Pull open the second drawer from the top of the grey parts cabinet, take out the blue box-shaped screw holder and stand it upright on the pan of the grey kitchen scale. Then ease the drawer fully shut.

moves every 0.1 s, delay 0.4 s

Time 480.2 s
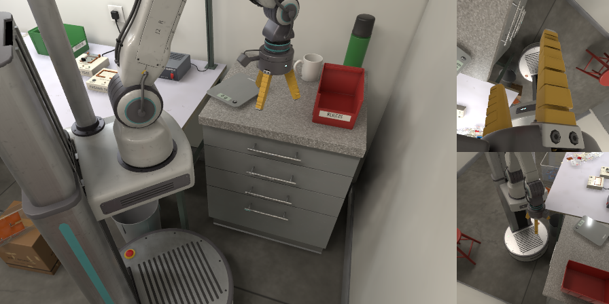C543 R530621436500600500546500411101e482520413

hold
R501503500
R501509500e500509500
R500517499e499518500
R500523499e500522500
R500526499e502522501
R500523500e502521501
R501519500e500520500
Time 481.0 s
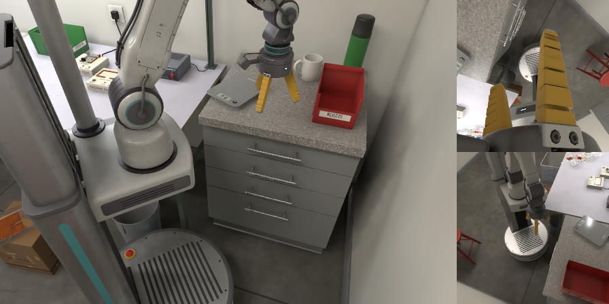C543 R530624436500600500546500411101e482522413

R501518499e499520499
R500514499e497519498
hold
hold
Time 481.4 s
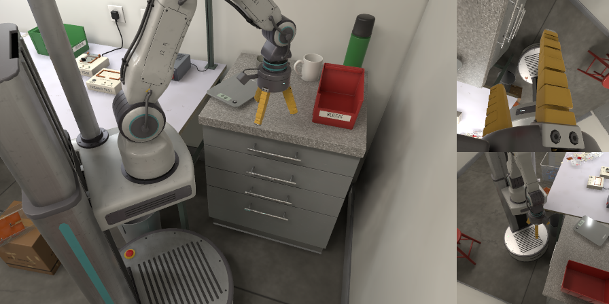C543 R530634436500600500546500411101e483531413

R501500500
hold
hold
R501507500501500498460
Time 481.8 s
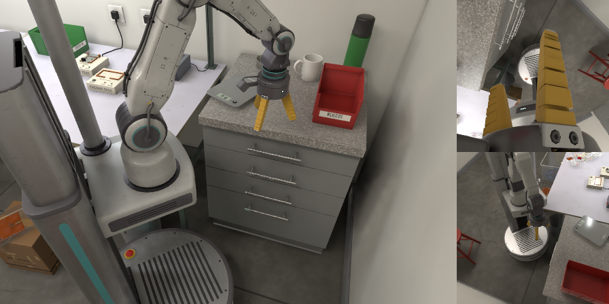C543 R530639436500600500546500411101e482538413

R502515502502501496460
R504527505504502492460
R506538507506503488500
R507545509508504485460
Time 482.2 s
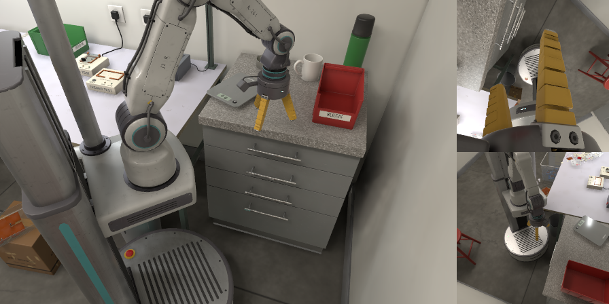C543 R530639436501600500546500411101e482538413

R508549509509504484460
R508550509509503484460
R508550508510503484460
R508550507510503484466
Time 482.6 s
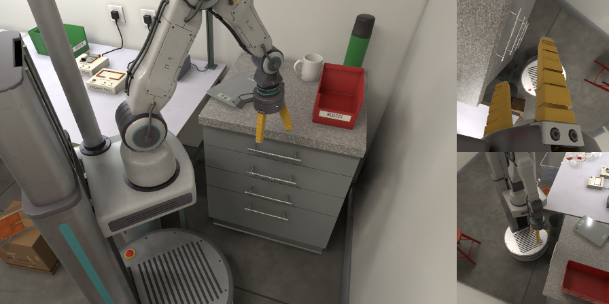C543 R532650438512599506543500410088e485540415

R508550506510502484500
R507548507510502484500
R505545508511502484500
R502543509511501484500
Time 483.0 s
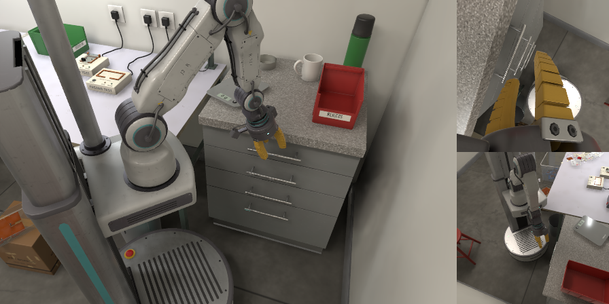C543 R536675442538591519538504408051e499552423

R500541511511500485500
R498539513512500485500
R496537514513499485500
R494535514513498486500
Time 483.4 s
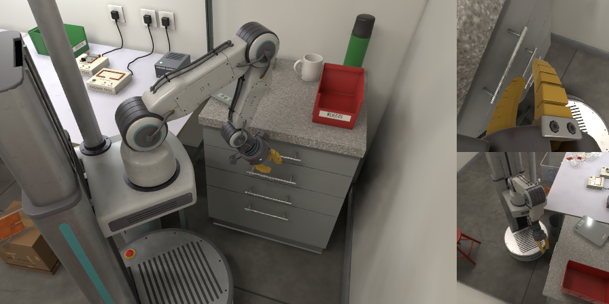C543 R538693445556578529537509407031e517581434

R493533515513498487500
R494531516513498489500
R496527515511498490500
R500519512508498493500
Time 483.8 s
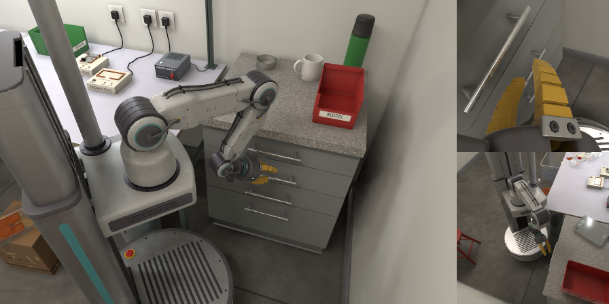C543 R537713451572554543540518410031e521617441

R503511509504499497500
R503505505502499499500
hold
R500500500
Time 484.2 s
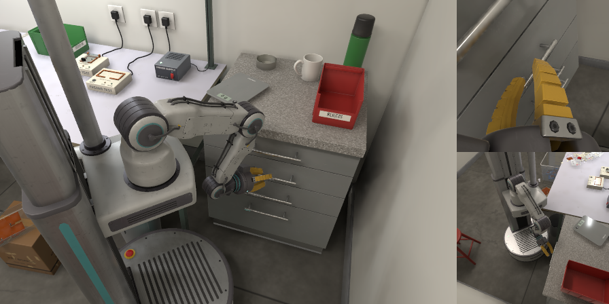C543 R535725457578534553547526416031e514644442

hold
R501500500
R505502502
R509505505500500500500
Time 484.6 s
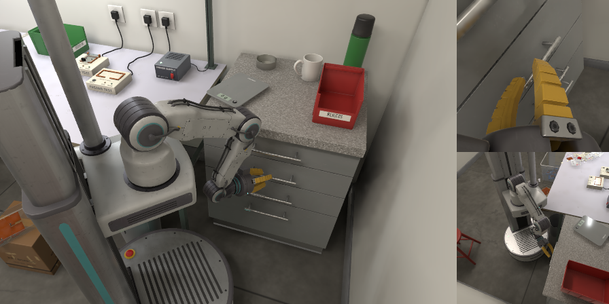C543 R536727459578530555548528417031e511649442

R514507508
R517507510
R515506509
R511504506
R506502503
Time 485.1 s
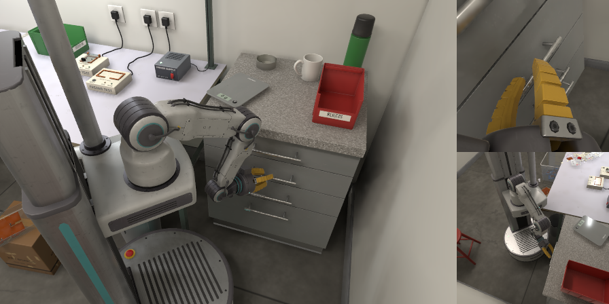C543 R538728461578530555548528417031e511649442

hold
R500500499
R499500499500500500469
hold
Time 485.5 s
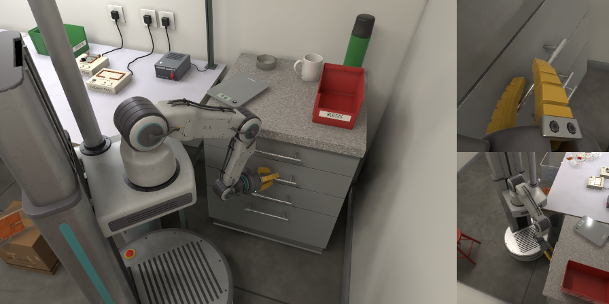C543 R544731465578530555548528417031e512649442

hold
hold
hold
hold
hold
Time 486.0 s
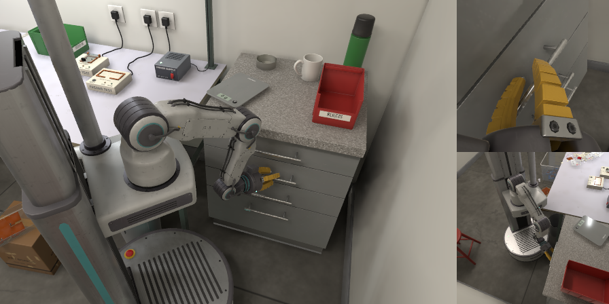C543 R544731465578530555548528417031e512649442

hold
R501499500
hold
hold
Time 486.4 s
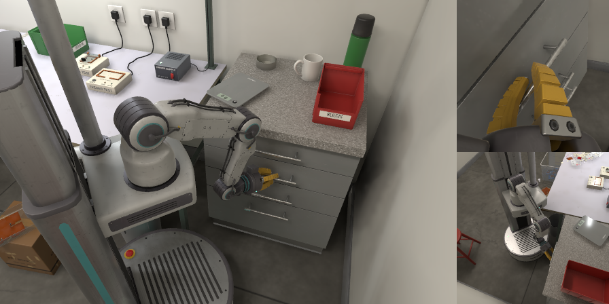C543 R544731465578530555548527417017e512649442

hold
hold
hold
hold
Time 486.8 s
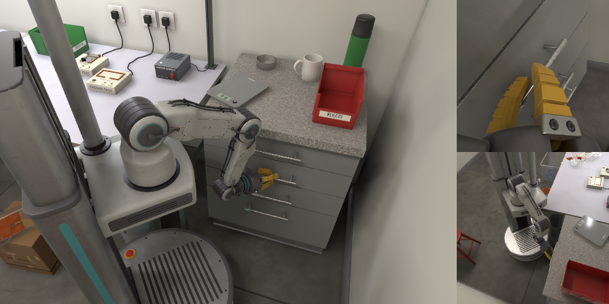C543 R544731465578530555548527417016e511649442

hold
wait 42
R505501500499500502500
R508503499497501502500
R507504495495501502500
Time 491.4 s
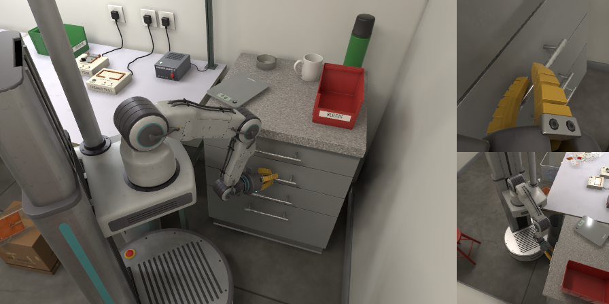C543 R544731465578530555548527417016e511649442

R503504489494501503500
R501505480491502505500
R498506472488502506500
R496506467486502507500
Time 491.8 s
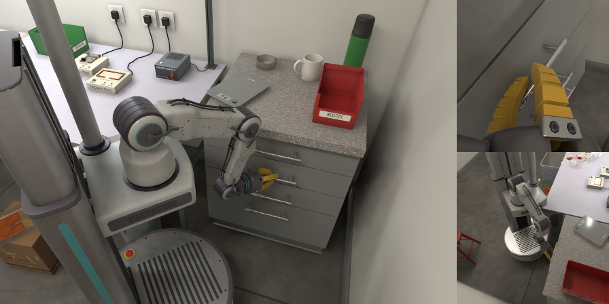C543 R544731465578532554548524416016e512648442

R496507468484501507500
R495507469483500508500
R493507468484499508500
R492507468484499508500
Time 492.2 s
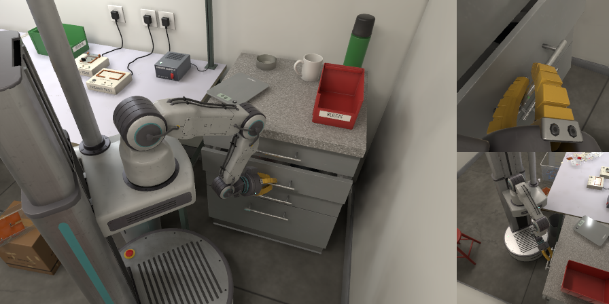C543 R542732458577542548547515413016e515644440

R491507466484499510500
R490508466484498511500
R490508465485498511500
R488508464486498512500
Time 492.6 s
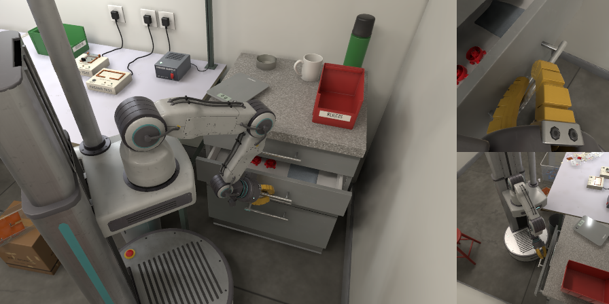C543 R538733442572561535547495412016e521637434

R487508462486498513500
R486508462487498514500
R486508463489498514500
R486507466491498513500
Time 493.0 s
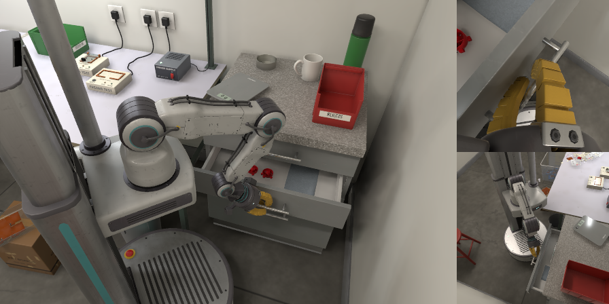C543 R534734427561576521551482416015e526630426

R487507470493498512500
R489506476495499511500
R491506481497500509500
R493505487498500507500
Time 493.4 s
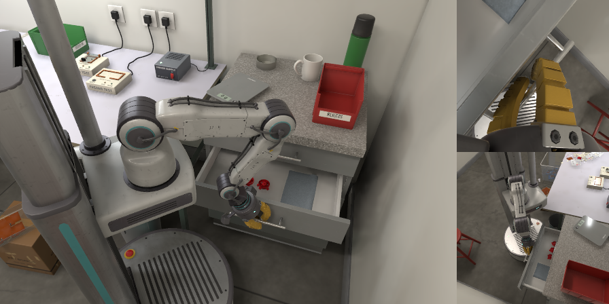C543 R529735411546588508558477422014e531623413

R494505492
R496505495500501503500
R496504497500501503500
hold
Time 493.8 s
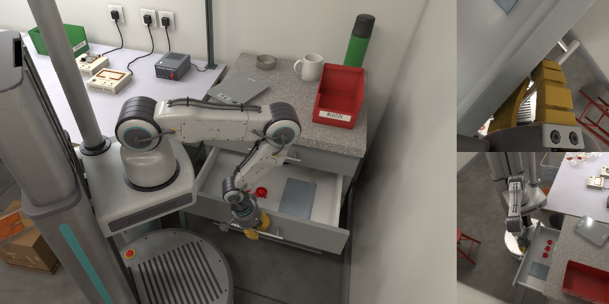C543 R525736402535594502563478425013e533619403

R497504499
hold
hold
hold
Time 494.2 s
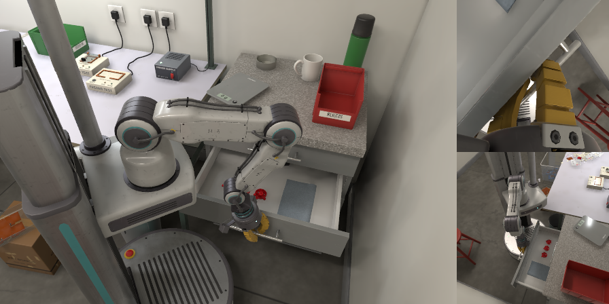C543 R525736400532595501564479426013e533618400

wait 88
R495505495500501503510
R493505490499501506505
R490505482498501510500
R487505475498500512500
R487503468499500514500
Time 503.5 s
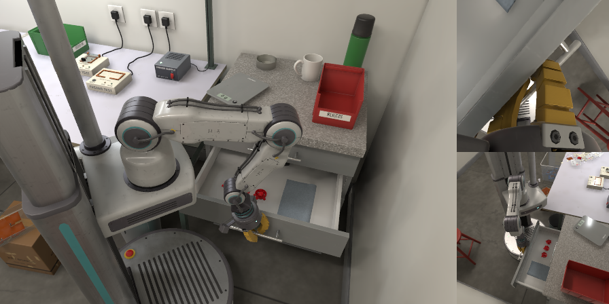C543 R525736400532595501564479426013e533618400

R485501462500501516470
R485501462501500513500
R486500465502500510500
R488499468
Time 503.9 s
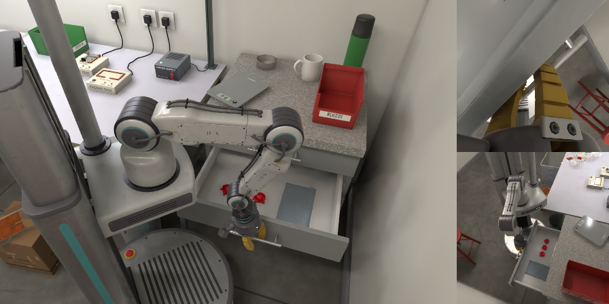C543 R522737394523597499566484426028e533615392

R491499470
R492499475
R494499480
R496499487
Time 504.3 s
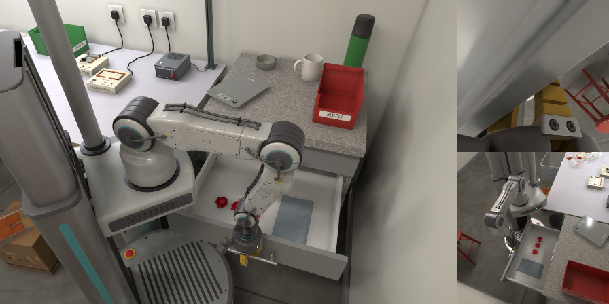C543 R515737377501600500568499426010e529612373

R498499492
R499499495
hold
hold
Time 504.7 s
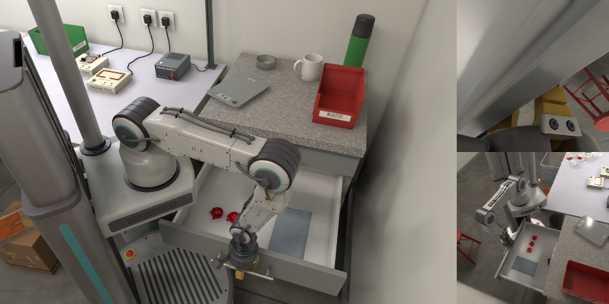C543 R511738366500600500568500426002e524612360

hold
R500499499500500500522
hold
hold
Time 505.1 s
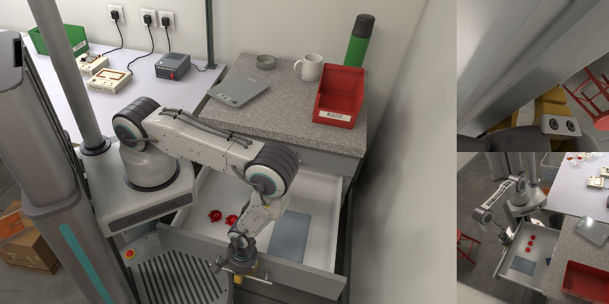C543 R510738363500600500568500426002e522612357

hold
hold
R500500501
R500496501
R500490500
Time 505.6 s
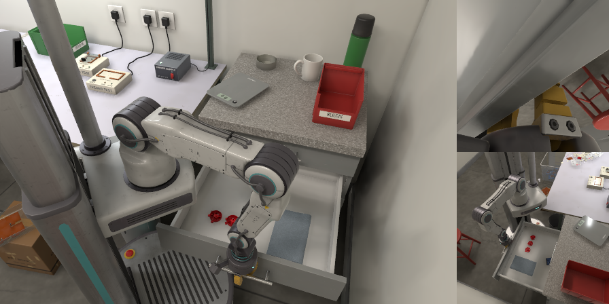C543 R510737363501600500568499426014e522611356

R500481499
R500471498
R499461497500501501500
R499453496500502501500
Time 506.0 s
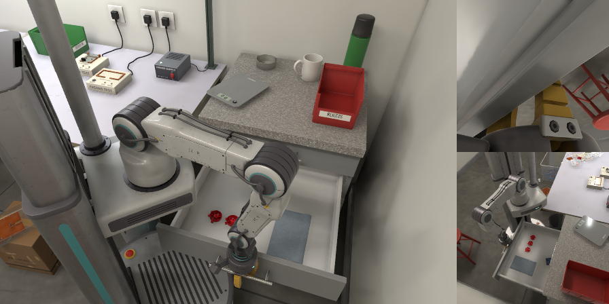C543 R510737363500600500568500426029e522611357

R500453501500503499471
R503459509499504498500
R509472521498506496500
R515487535498508493500
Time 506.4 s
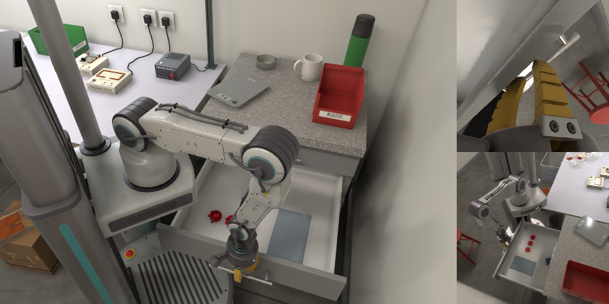C543 R510724362500600500567500426029e520598356

R518498545499509491500
R520503549500509489500
R521505551502510488500
R521507553505510488500
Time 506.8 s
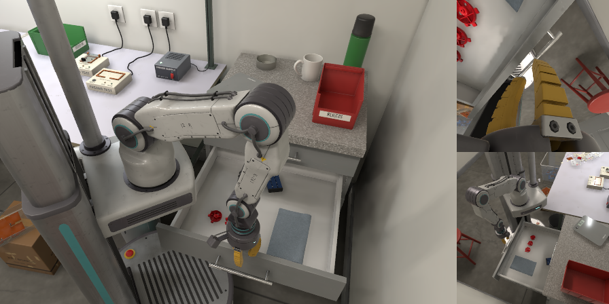C543 R512707366504600498562496422029e517580363

R521510554507509487500
R521513554509509486500
R521515553511509486500
R521517552513509486500
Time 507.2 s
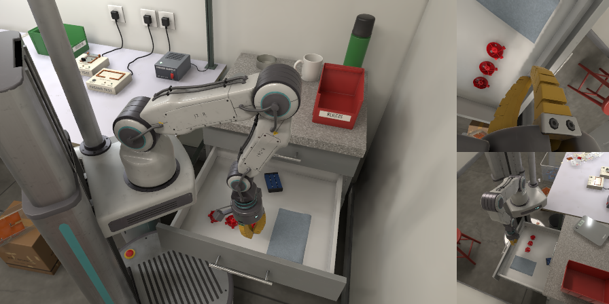C543 R520707386519598497549488414002e526583385

R520518552515508486500
R520517552516507487500
R520517552517506489500
R519518551518506490500
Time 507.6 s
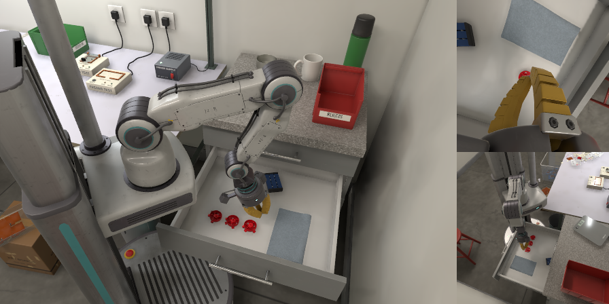C543 R529712408538593505534491406001e530594408

R518517549518505491500
R517514547516503494500
R515511543513502496500
R512509537510500498500
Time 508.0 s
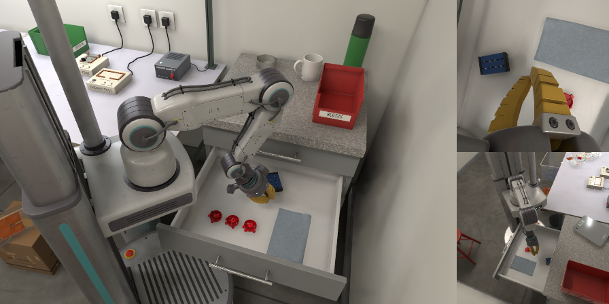C543 R536718427553583518524505403001e528608426

R508508528506500500500
R505507517503500500500
R501508508501499500500
R500509503
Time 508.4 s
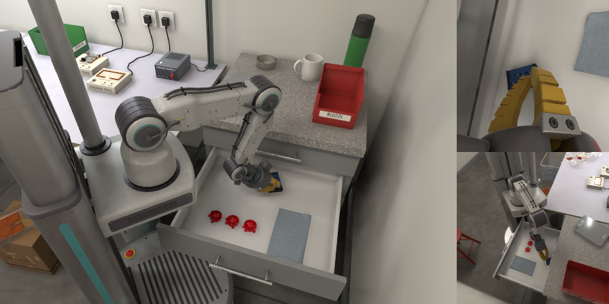C543 R545726450564569534519529406001e522620438

R500507501
hold
R499503499500500501500
hold
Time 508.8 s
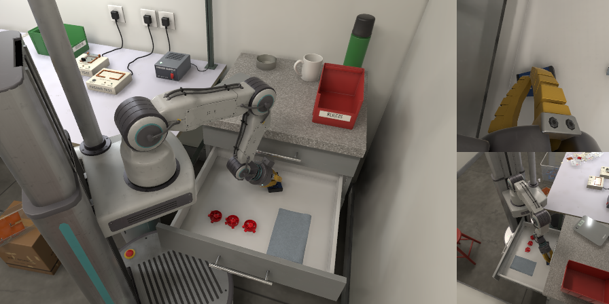C543 R547729458563567539520535408001e520623441

hold
R498503497
R496504494
R493504488499501500500
R491504483498501500500
R490504480497501500500
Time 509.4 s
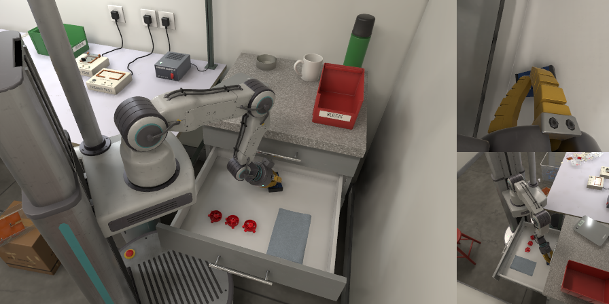C543 R547730459564567539520535408001e520624442

R488504477497501499500
R487504474497501499500
R487504474497502499500
R489504476497501500500
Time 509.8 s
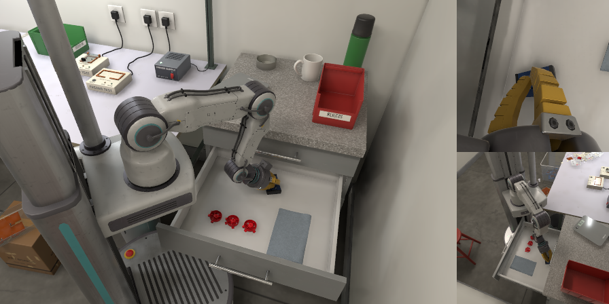C543 R546730456564566538519534408001e520625440

R491504479497501500500
R493504485497501500500
R495504489
hold
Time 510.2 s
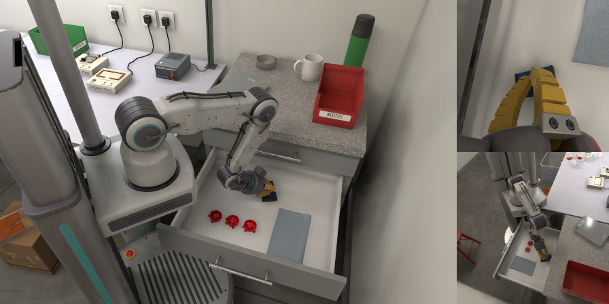C543 R540730446567566535518531407001e522629436

hold
hold
R499501497498500503500
R498497496497500505540
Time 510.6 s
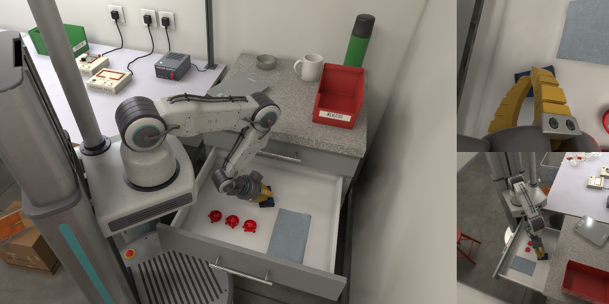C543 R537730440568566532517528406001e523630433

R499490497495499508540
R499486498492498511540
R498490500489494513540
R496496502487490513540
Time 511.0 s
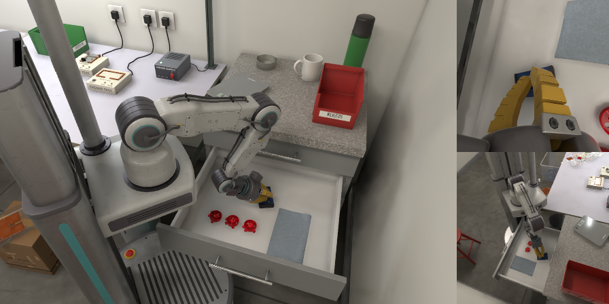C543 R537730439566568531517527405001e524629433

R496498503487489513540
R496498503488488514540
R496498503488488514540
R496498502488487514540
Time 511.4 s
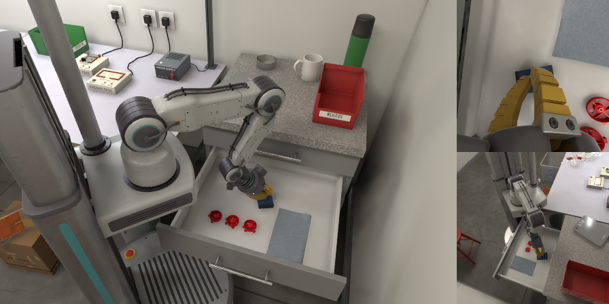C543 R536726439554580525518518403006e525615433

R495498502489487515540
R495498503490487515540
R496499503491488514540
R496499502493489513500
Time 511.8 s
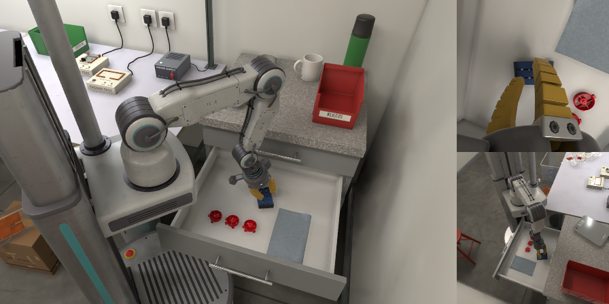C543 R534725440533593516533505406039e523603434

R497499501495492509500
R498499500497495506500
hold
hold
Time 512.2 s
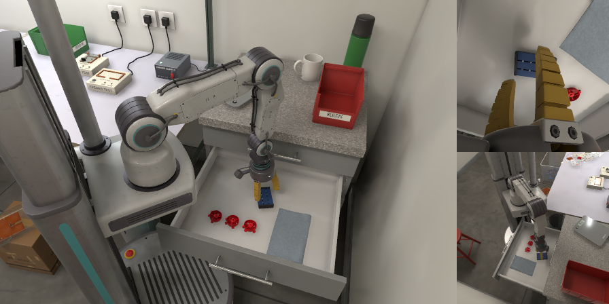C543 R533724441510599505551499414074e522598436

hold
hold
hold
R499506499
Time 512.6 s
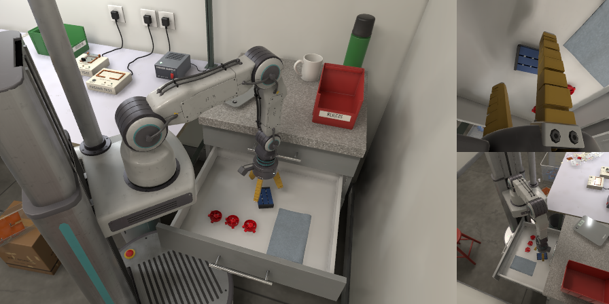C543 R532724442500600500558500419097e521598436

R499513498
R499520498
R499524498
R499522499
R500515499
R500508500
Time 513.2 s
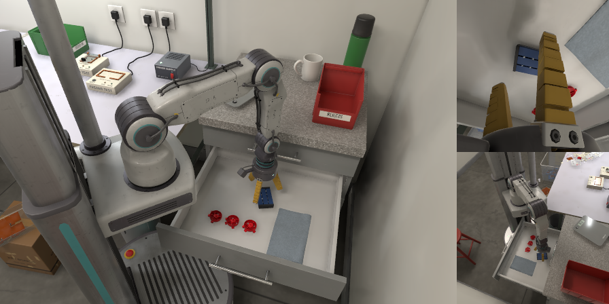C543 R531727441500600500558500418097e522600436

hold
hold
R500499499500500500460
R500499499500500500460
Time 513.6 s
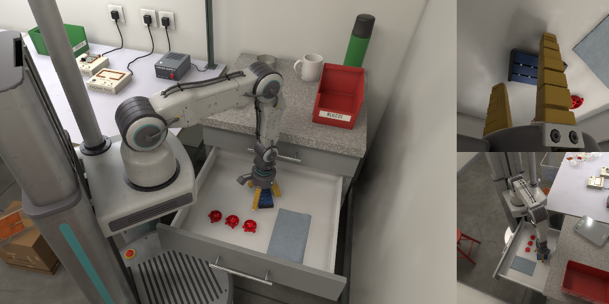C543 R531736441500600500558500418097e523609437

R500499499500500500460
R500500500
hold
R500500500500500500460
R500500499500500500460
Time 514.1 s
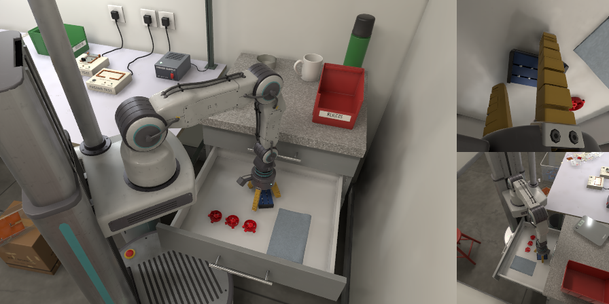C543 R531737441500600500558500418097e523610437

R500500499500500500460
R500500499500501500490
R500500500500501500490
R500500500500500500490
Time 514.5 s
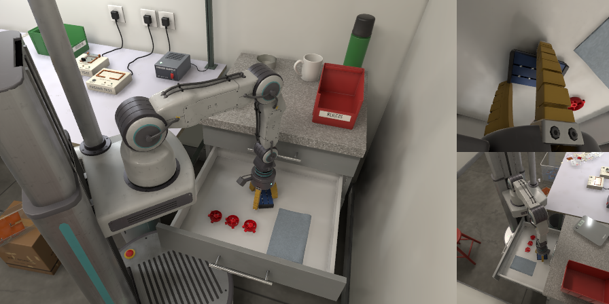C543 R531737441500600500558500418077e523610437

hold
hold
hold
hold
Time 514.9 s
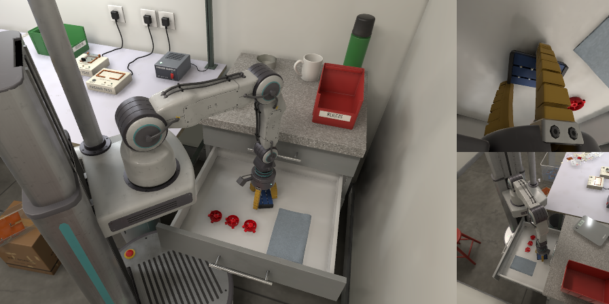C543 R531737441500600500557500418076e523610437

R500494499
R500487499
R500476500
R500466500
R500459500
R499456500
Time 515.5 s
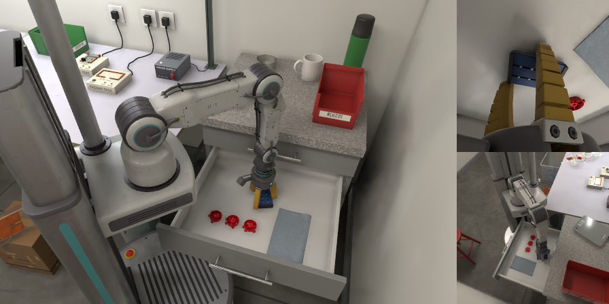C543 R531736441500600500557500418076e523609437

R496454500
R494453500
R491451500
R488449501
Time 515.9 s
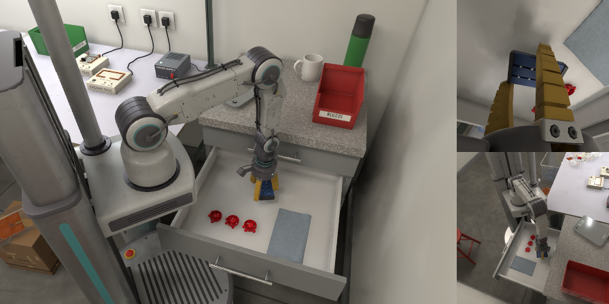C543 R531724441501600500557500418076e521595436

R486448501
R485449502
R485450507
R486451513
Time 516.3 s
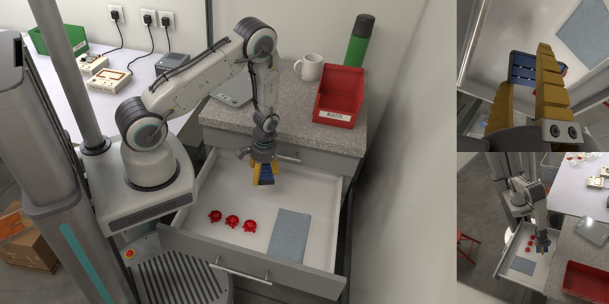C543 R529704441501600500557500418076e514575433

R487455522
R488461531
R490470540
R492479546
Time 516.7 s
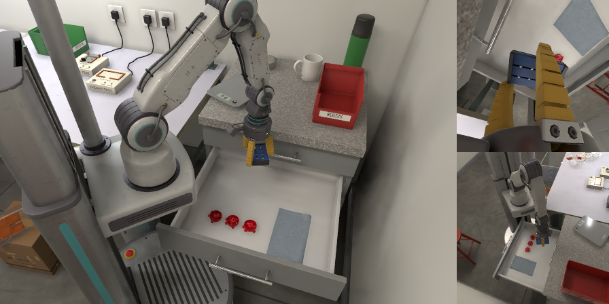C543 R522678443501600500557500418076e500556430

R494488551
R496495553500500500500
R497499553
R497500553
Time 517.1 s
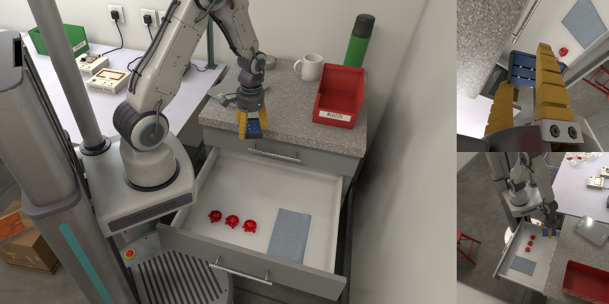C543 R516661456500600500557500418076e486546430

R497500553
R497500553
R497500552
R497499552
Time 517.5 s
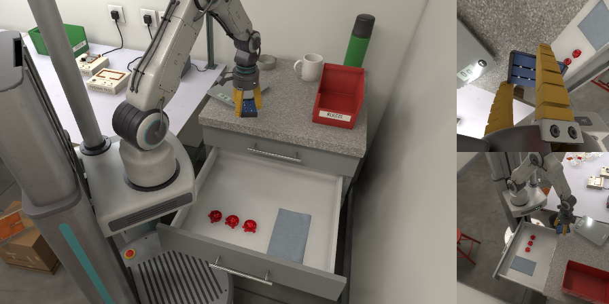C543 R513658479500600499557500418076e483551442

R498499550
R498500548
R499501542
R499502536
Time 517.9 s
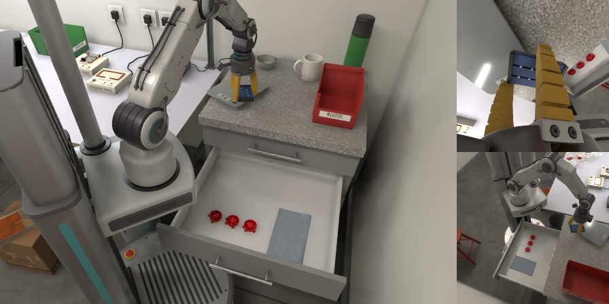C543 R511658503500600499557500418076e482562455

R499503526
R499504517
R500502508
R501501502
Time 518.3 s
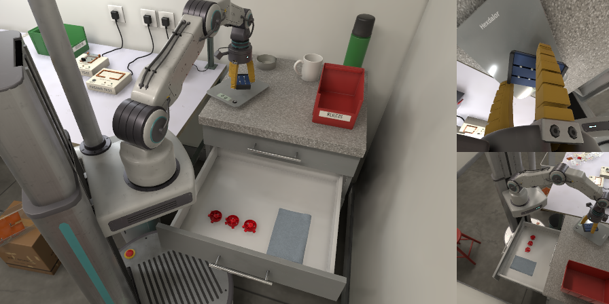C543 R510658522500600499557499418076e482579467

hold
hold
hold
hold
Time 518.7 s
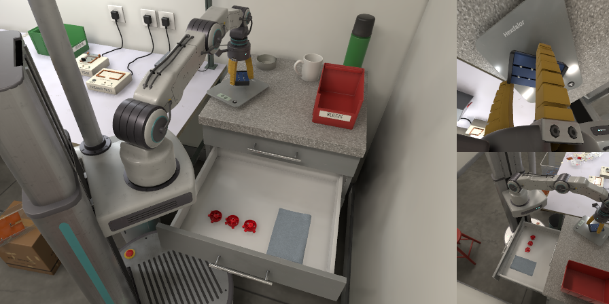C543 R509660533500600500557500418076e482592472

R500498499
R500498498
hold
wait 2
R500505499
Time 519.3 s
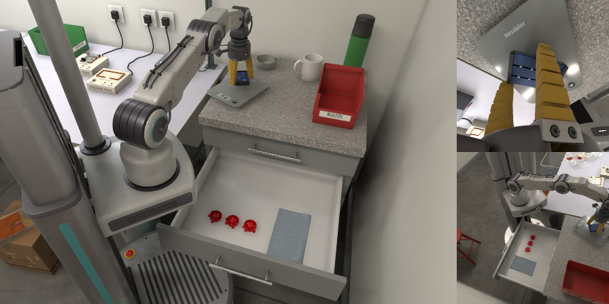C543 R509660533500600500557500418076e482593472

R500511499
R500514499
R500512499
R500509499
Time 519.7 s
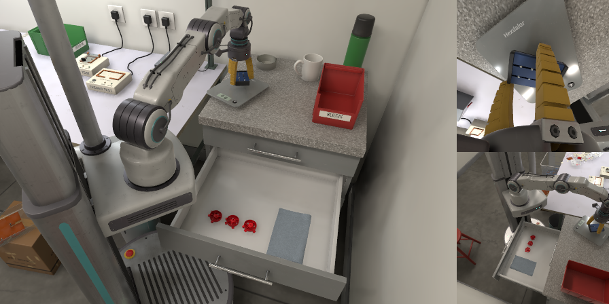C543 R509660532500600500557500418076e482592472

R500507499500500500520
hold
hold
hold
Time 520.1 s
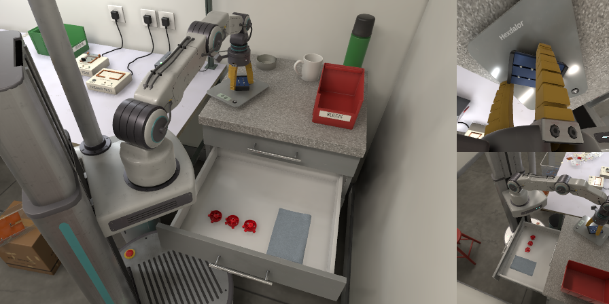C543 R509666533500600500557500418076e482594472

hold
hold
hold
hold
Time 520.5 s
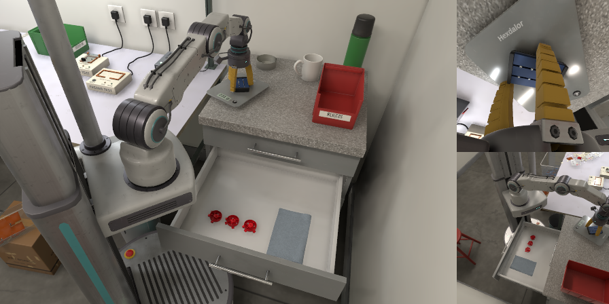C543 R509668533500600500557500418076e482595473

hold
hold
hold
hold
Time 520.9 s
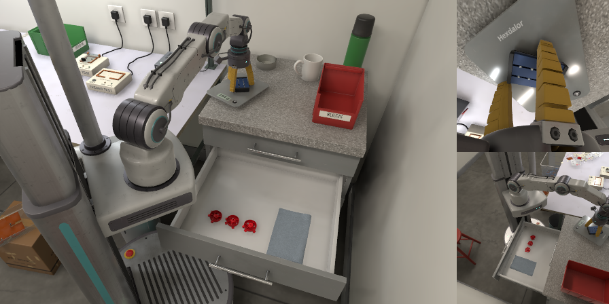C543 R509668533500600500557500418087e482595473

R500493499
R500485498
R501478492
R502476485500501500460
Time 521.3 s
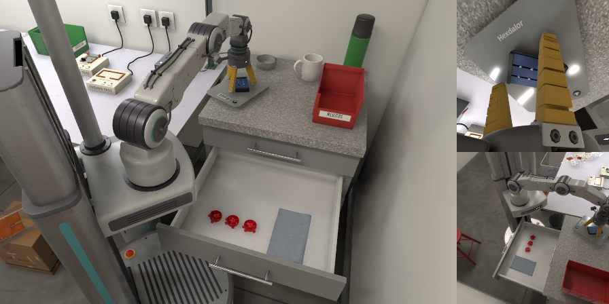C543 R509668533500600500557500418097e482595473

R503483476500503500460
R503493468500504500460
R504498460500505500500
R505499452500505500460
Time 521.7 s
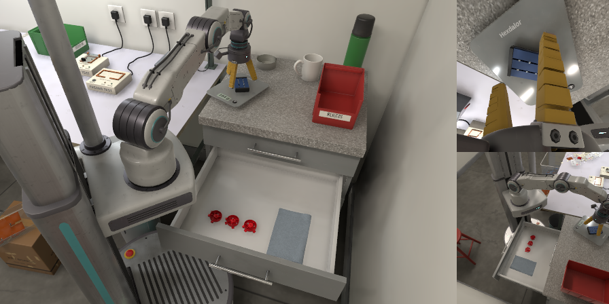C543 R509661530500600500557500418097e482590471

R505499446500506500460
R505499444499506501460
R505500444499506501460
R505501444499506501460
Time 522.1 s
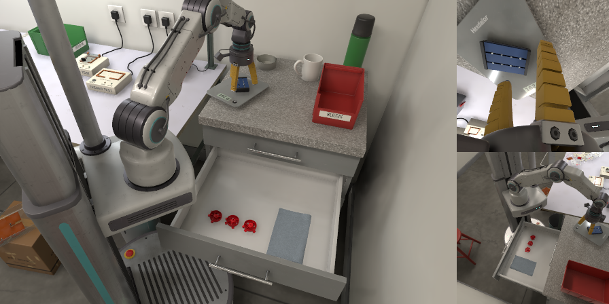C543 R511658516500600500552500414079e482573463

R505500444499506501460
R505500445500506500460
R505500445500506500500
R505500444499507501500
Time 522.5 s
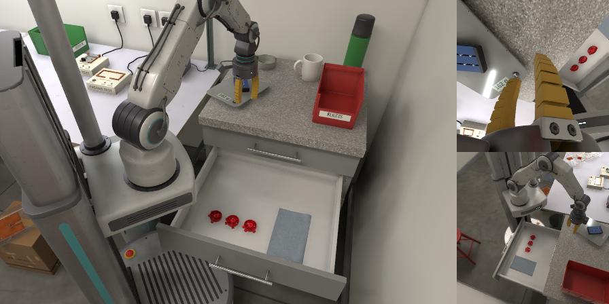C543 R514658492500600500544500410045e483558450

R505500445499507501500
R505502445500506500500
R504505445500506500500
R503508445500507501500
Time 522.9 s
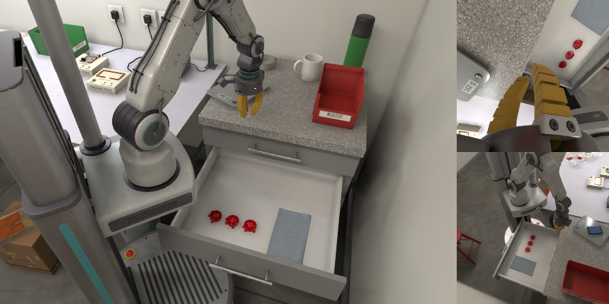C543 R516658467500600500535500406011e485549436

R501511446500507501500
R500514447500507500500
R498517449500508500500
R497521450500508501500
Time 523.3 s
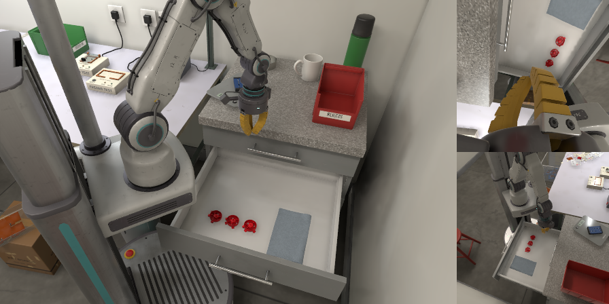C543 R518659443500600500525500403001e486544424

R496524451500508501500
R494527452500508500500
R493529454500508500500
R493531455500508500500
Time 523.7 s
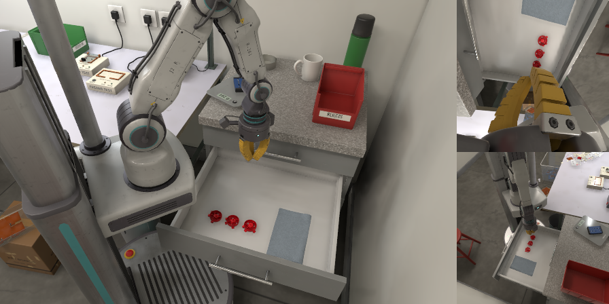C543 R518666420500600500514500401001e492544413

R492532456500508500500
R492532456500508500500
R492532456500508500500
R492532456500508500500
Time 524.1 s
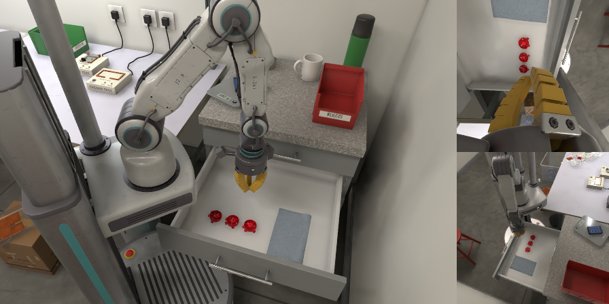C543 R515678399500600500502500400001e503550401

R492532456500508499500
R492533455500508499500
R493534456500508500500
R493537459500507500500
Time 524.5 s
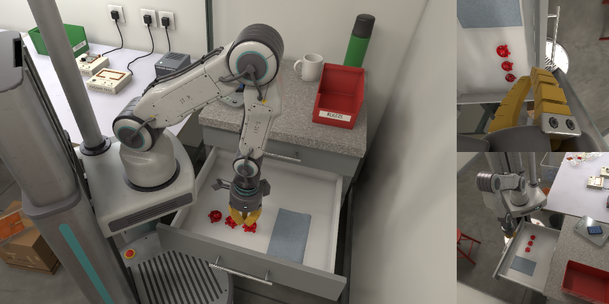C543 R511692379499600500489500401001e513563381

R494541464500506500500
R496546472500506500500
R497548481499504499500
R499546492499502499500
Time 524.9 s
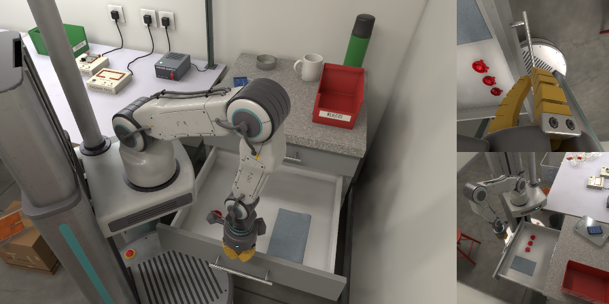C543 R508704362500600500478500402001e514577359

R501539500
R502527503
R502515504
R501506503
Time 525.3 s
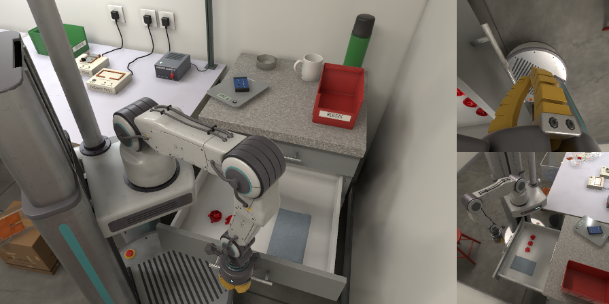C543 R506726349500600500470500405001e512597345

hold
hold
R501500500
hold
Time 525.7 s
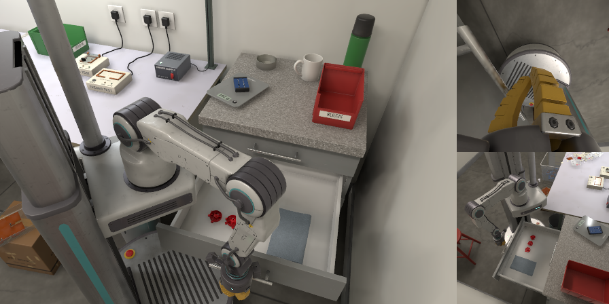C543 R506737350500600500470500405001e514610344

R501500504
R503500509
R505500514
R506500518499500499500
R508499524498500497500
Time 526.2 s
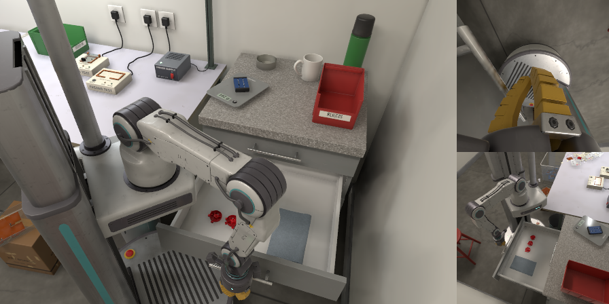C543 R507737350500600500470500405001e514610344

R511499531498500496500
R513500537498500495500
R514501541498500494500
R514501542499500494500
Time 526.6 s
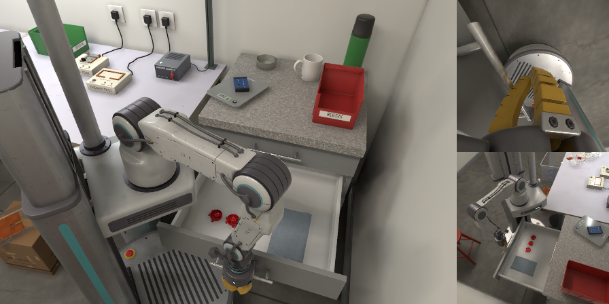C543 R508737354501600500470500405000e517610349

R514501542500500494500
R514502542501500494500
R515502543502500494500
R515503543502500494500
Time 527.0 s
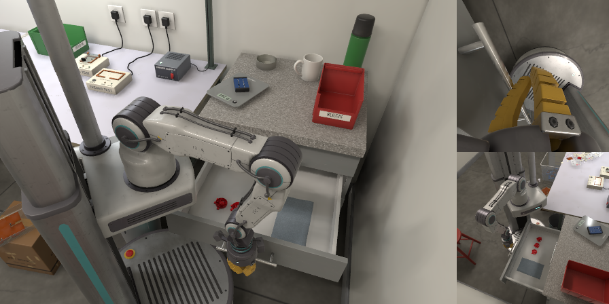C543 R514736370509600496469499405000e526612365

R514503542503500494500
R514503542504500494500
R514503542504500494500
R514504542505500494500
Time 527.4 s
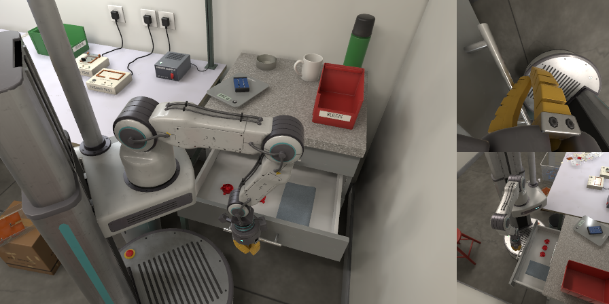C543 R520737388518598498469504405000e532615387

R514504542505500495500
R514504542505500495500
R514503542506500495500
R515503541506500496500
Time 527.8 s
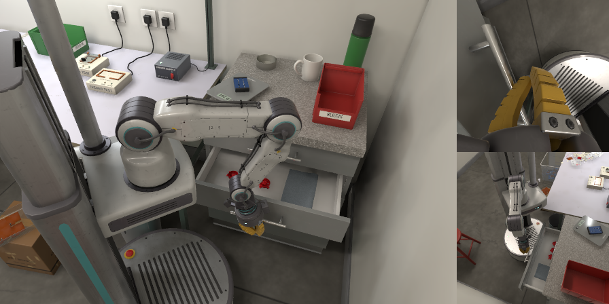C543 R526737406528596503469512406000e532616407

R515502541506500496500
R514502540506500496500
R513502538506500497500
R511502532505500497500
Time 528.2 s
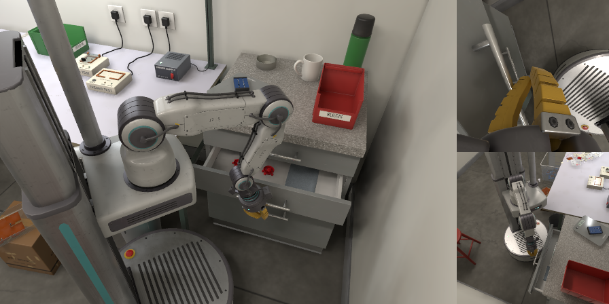C543 R532738425535593511470522407000e529618424

R509502527505500498500
R507501520504500499500
R506501516502500499500
R504500511502500500500
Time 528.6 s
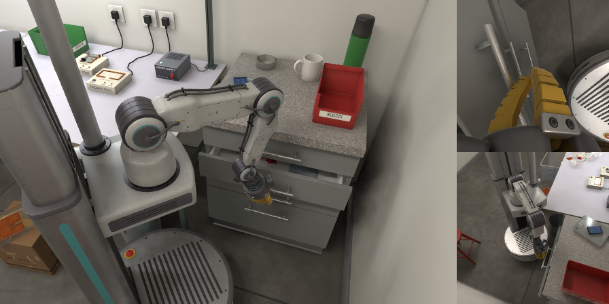C543 R537739442539590520471532410001e524619435

R504500509
R503500507
R502500506
R502499504
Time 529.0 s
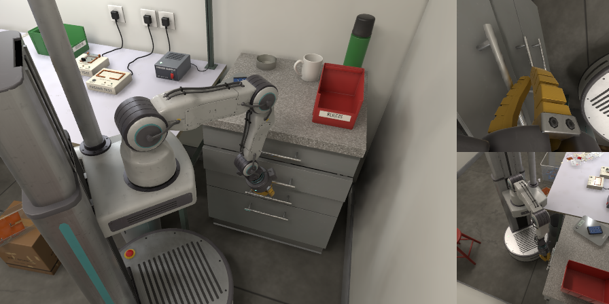C543 R540740452542588524472538412001e521620440

hold
hold
R499499494
R496497487499500499540
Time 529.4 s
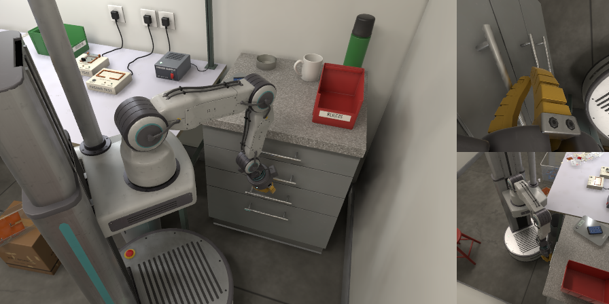C543 R542740456541587525472539412001e520620442

R493492476498500500540
R490485468496501501540
R489475465494501504540
R489466465493501507540
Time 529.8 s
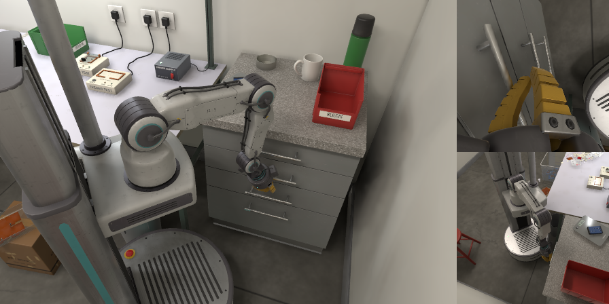C543 R541740455541587525472539412001e520620442

R490464467493501508540
R491468470494500508540
R494477478495500506540
R497485486497500504540
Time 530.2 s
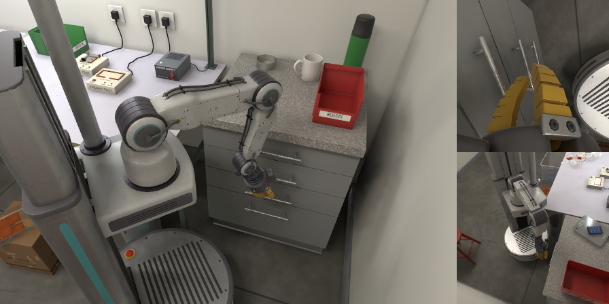C543 R537733443540590520470533410017e524613436

R499493493499500502540
R500498497500500501540
hold
hold
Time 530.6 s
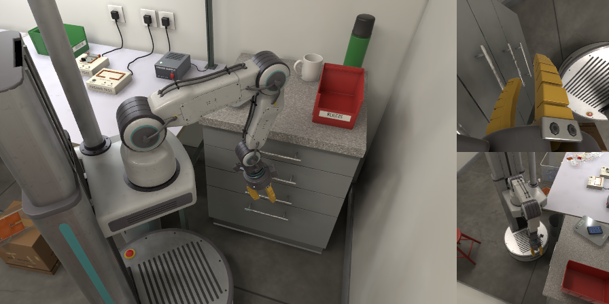C543 R534720432531594512467523408047e525596428

R500500499500500500500
hold
R500501500
hold
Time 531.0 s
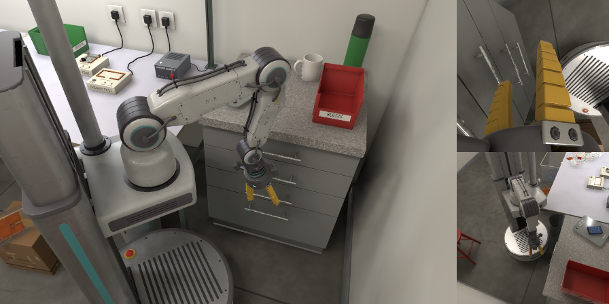C543 R533717430528595511467520408085e525594426

hold
hold
hold
hold
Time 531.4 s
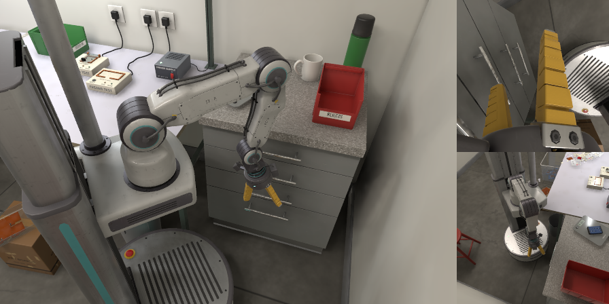C543 R533718429528595510467520408100e525594426

hold
hold
hold
hold
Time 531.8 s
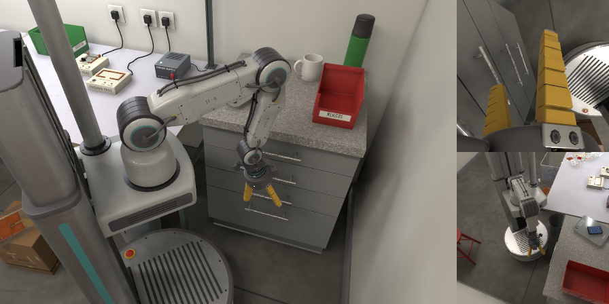C543 R533718429528595511467520408100e525594426

hold
hold
hold
hold
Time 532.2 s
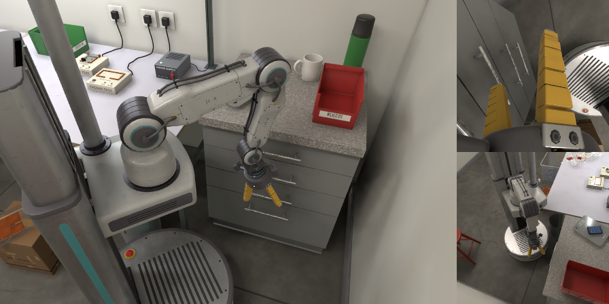C543 R533718429528595511467520408100e525594426

done
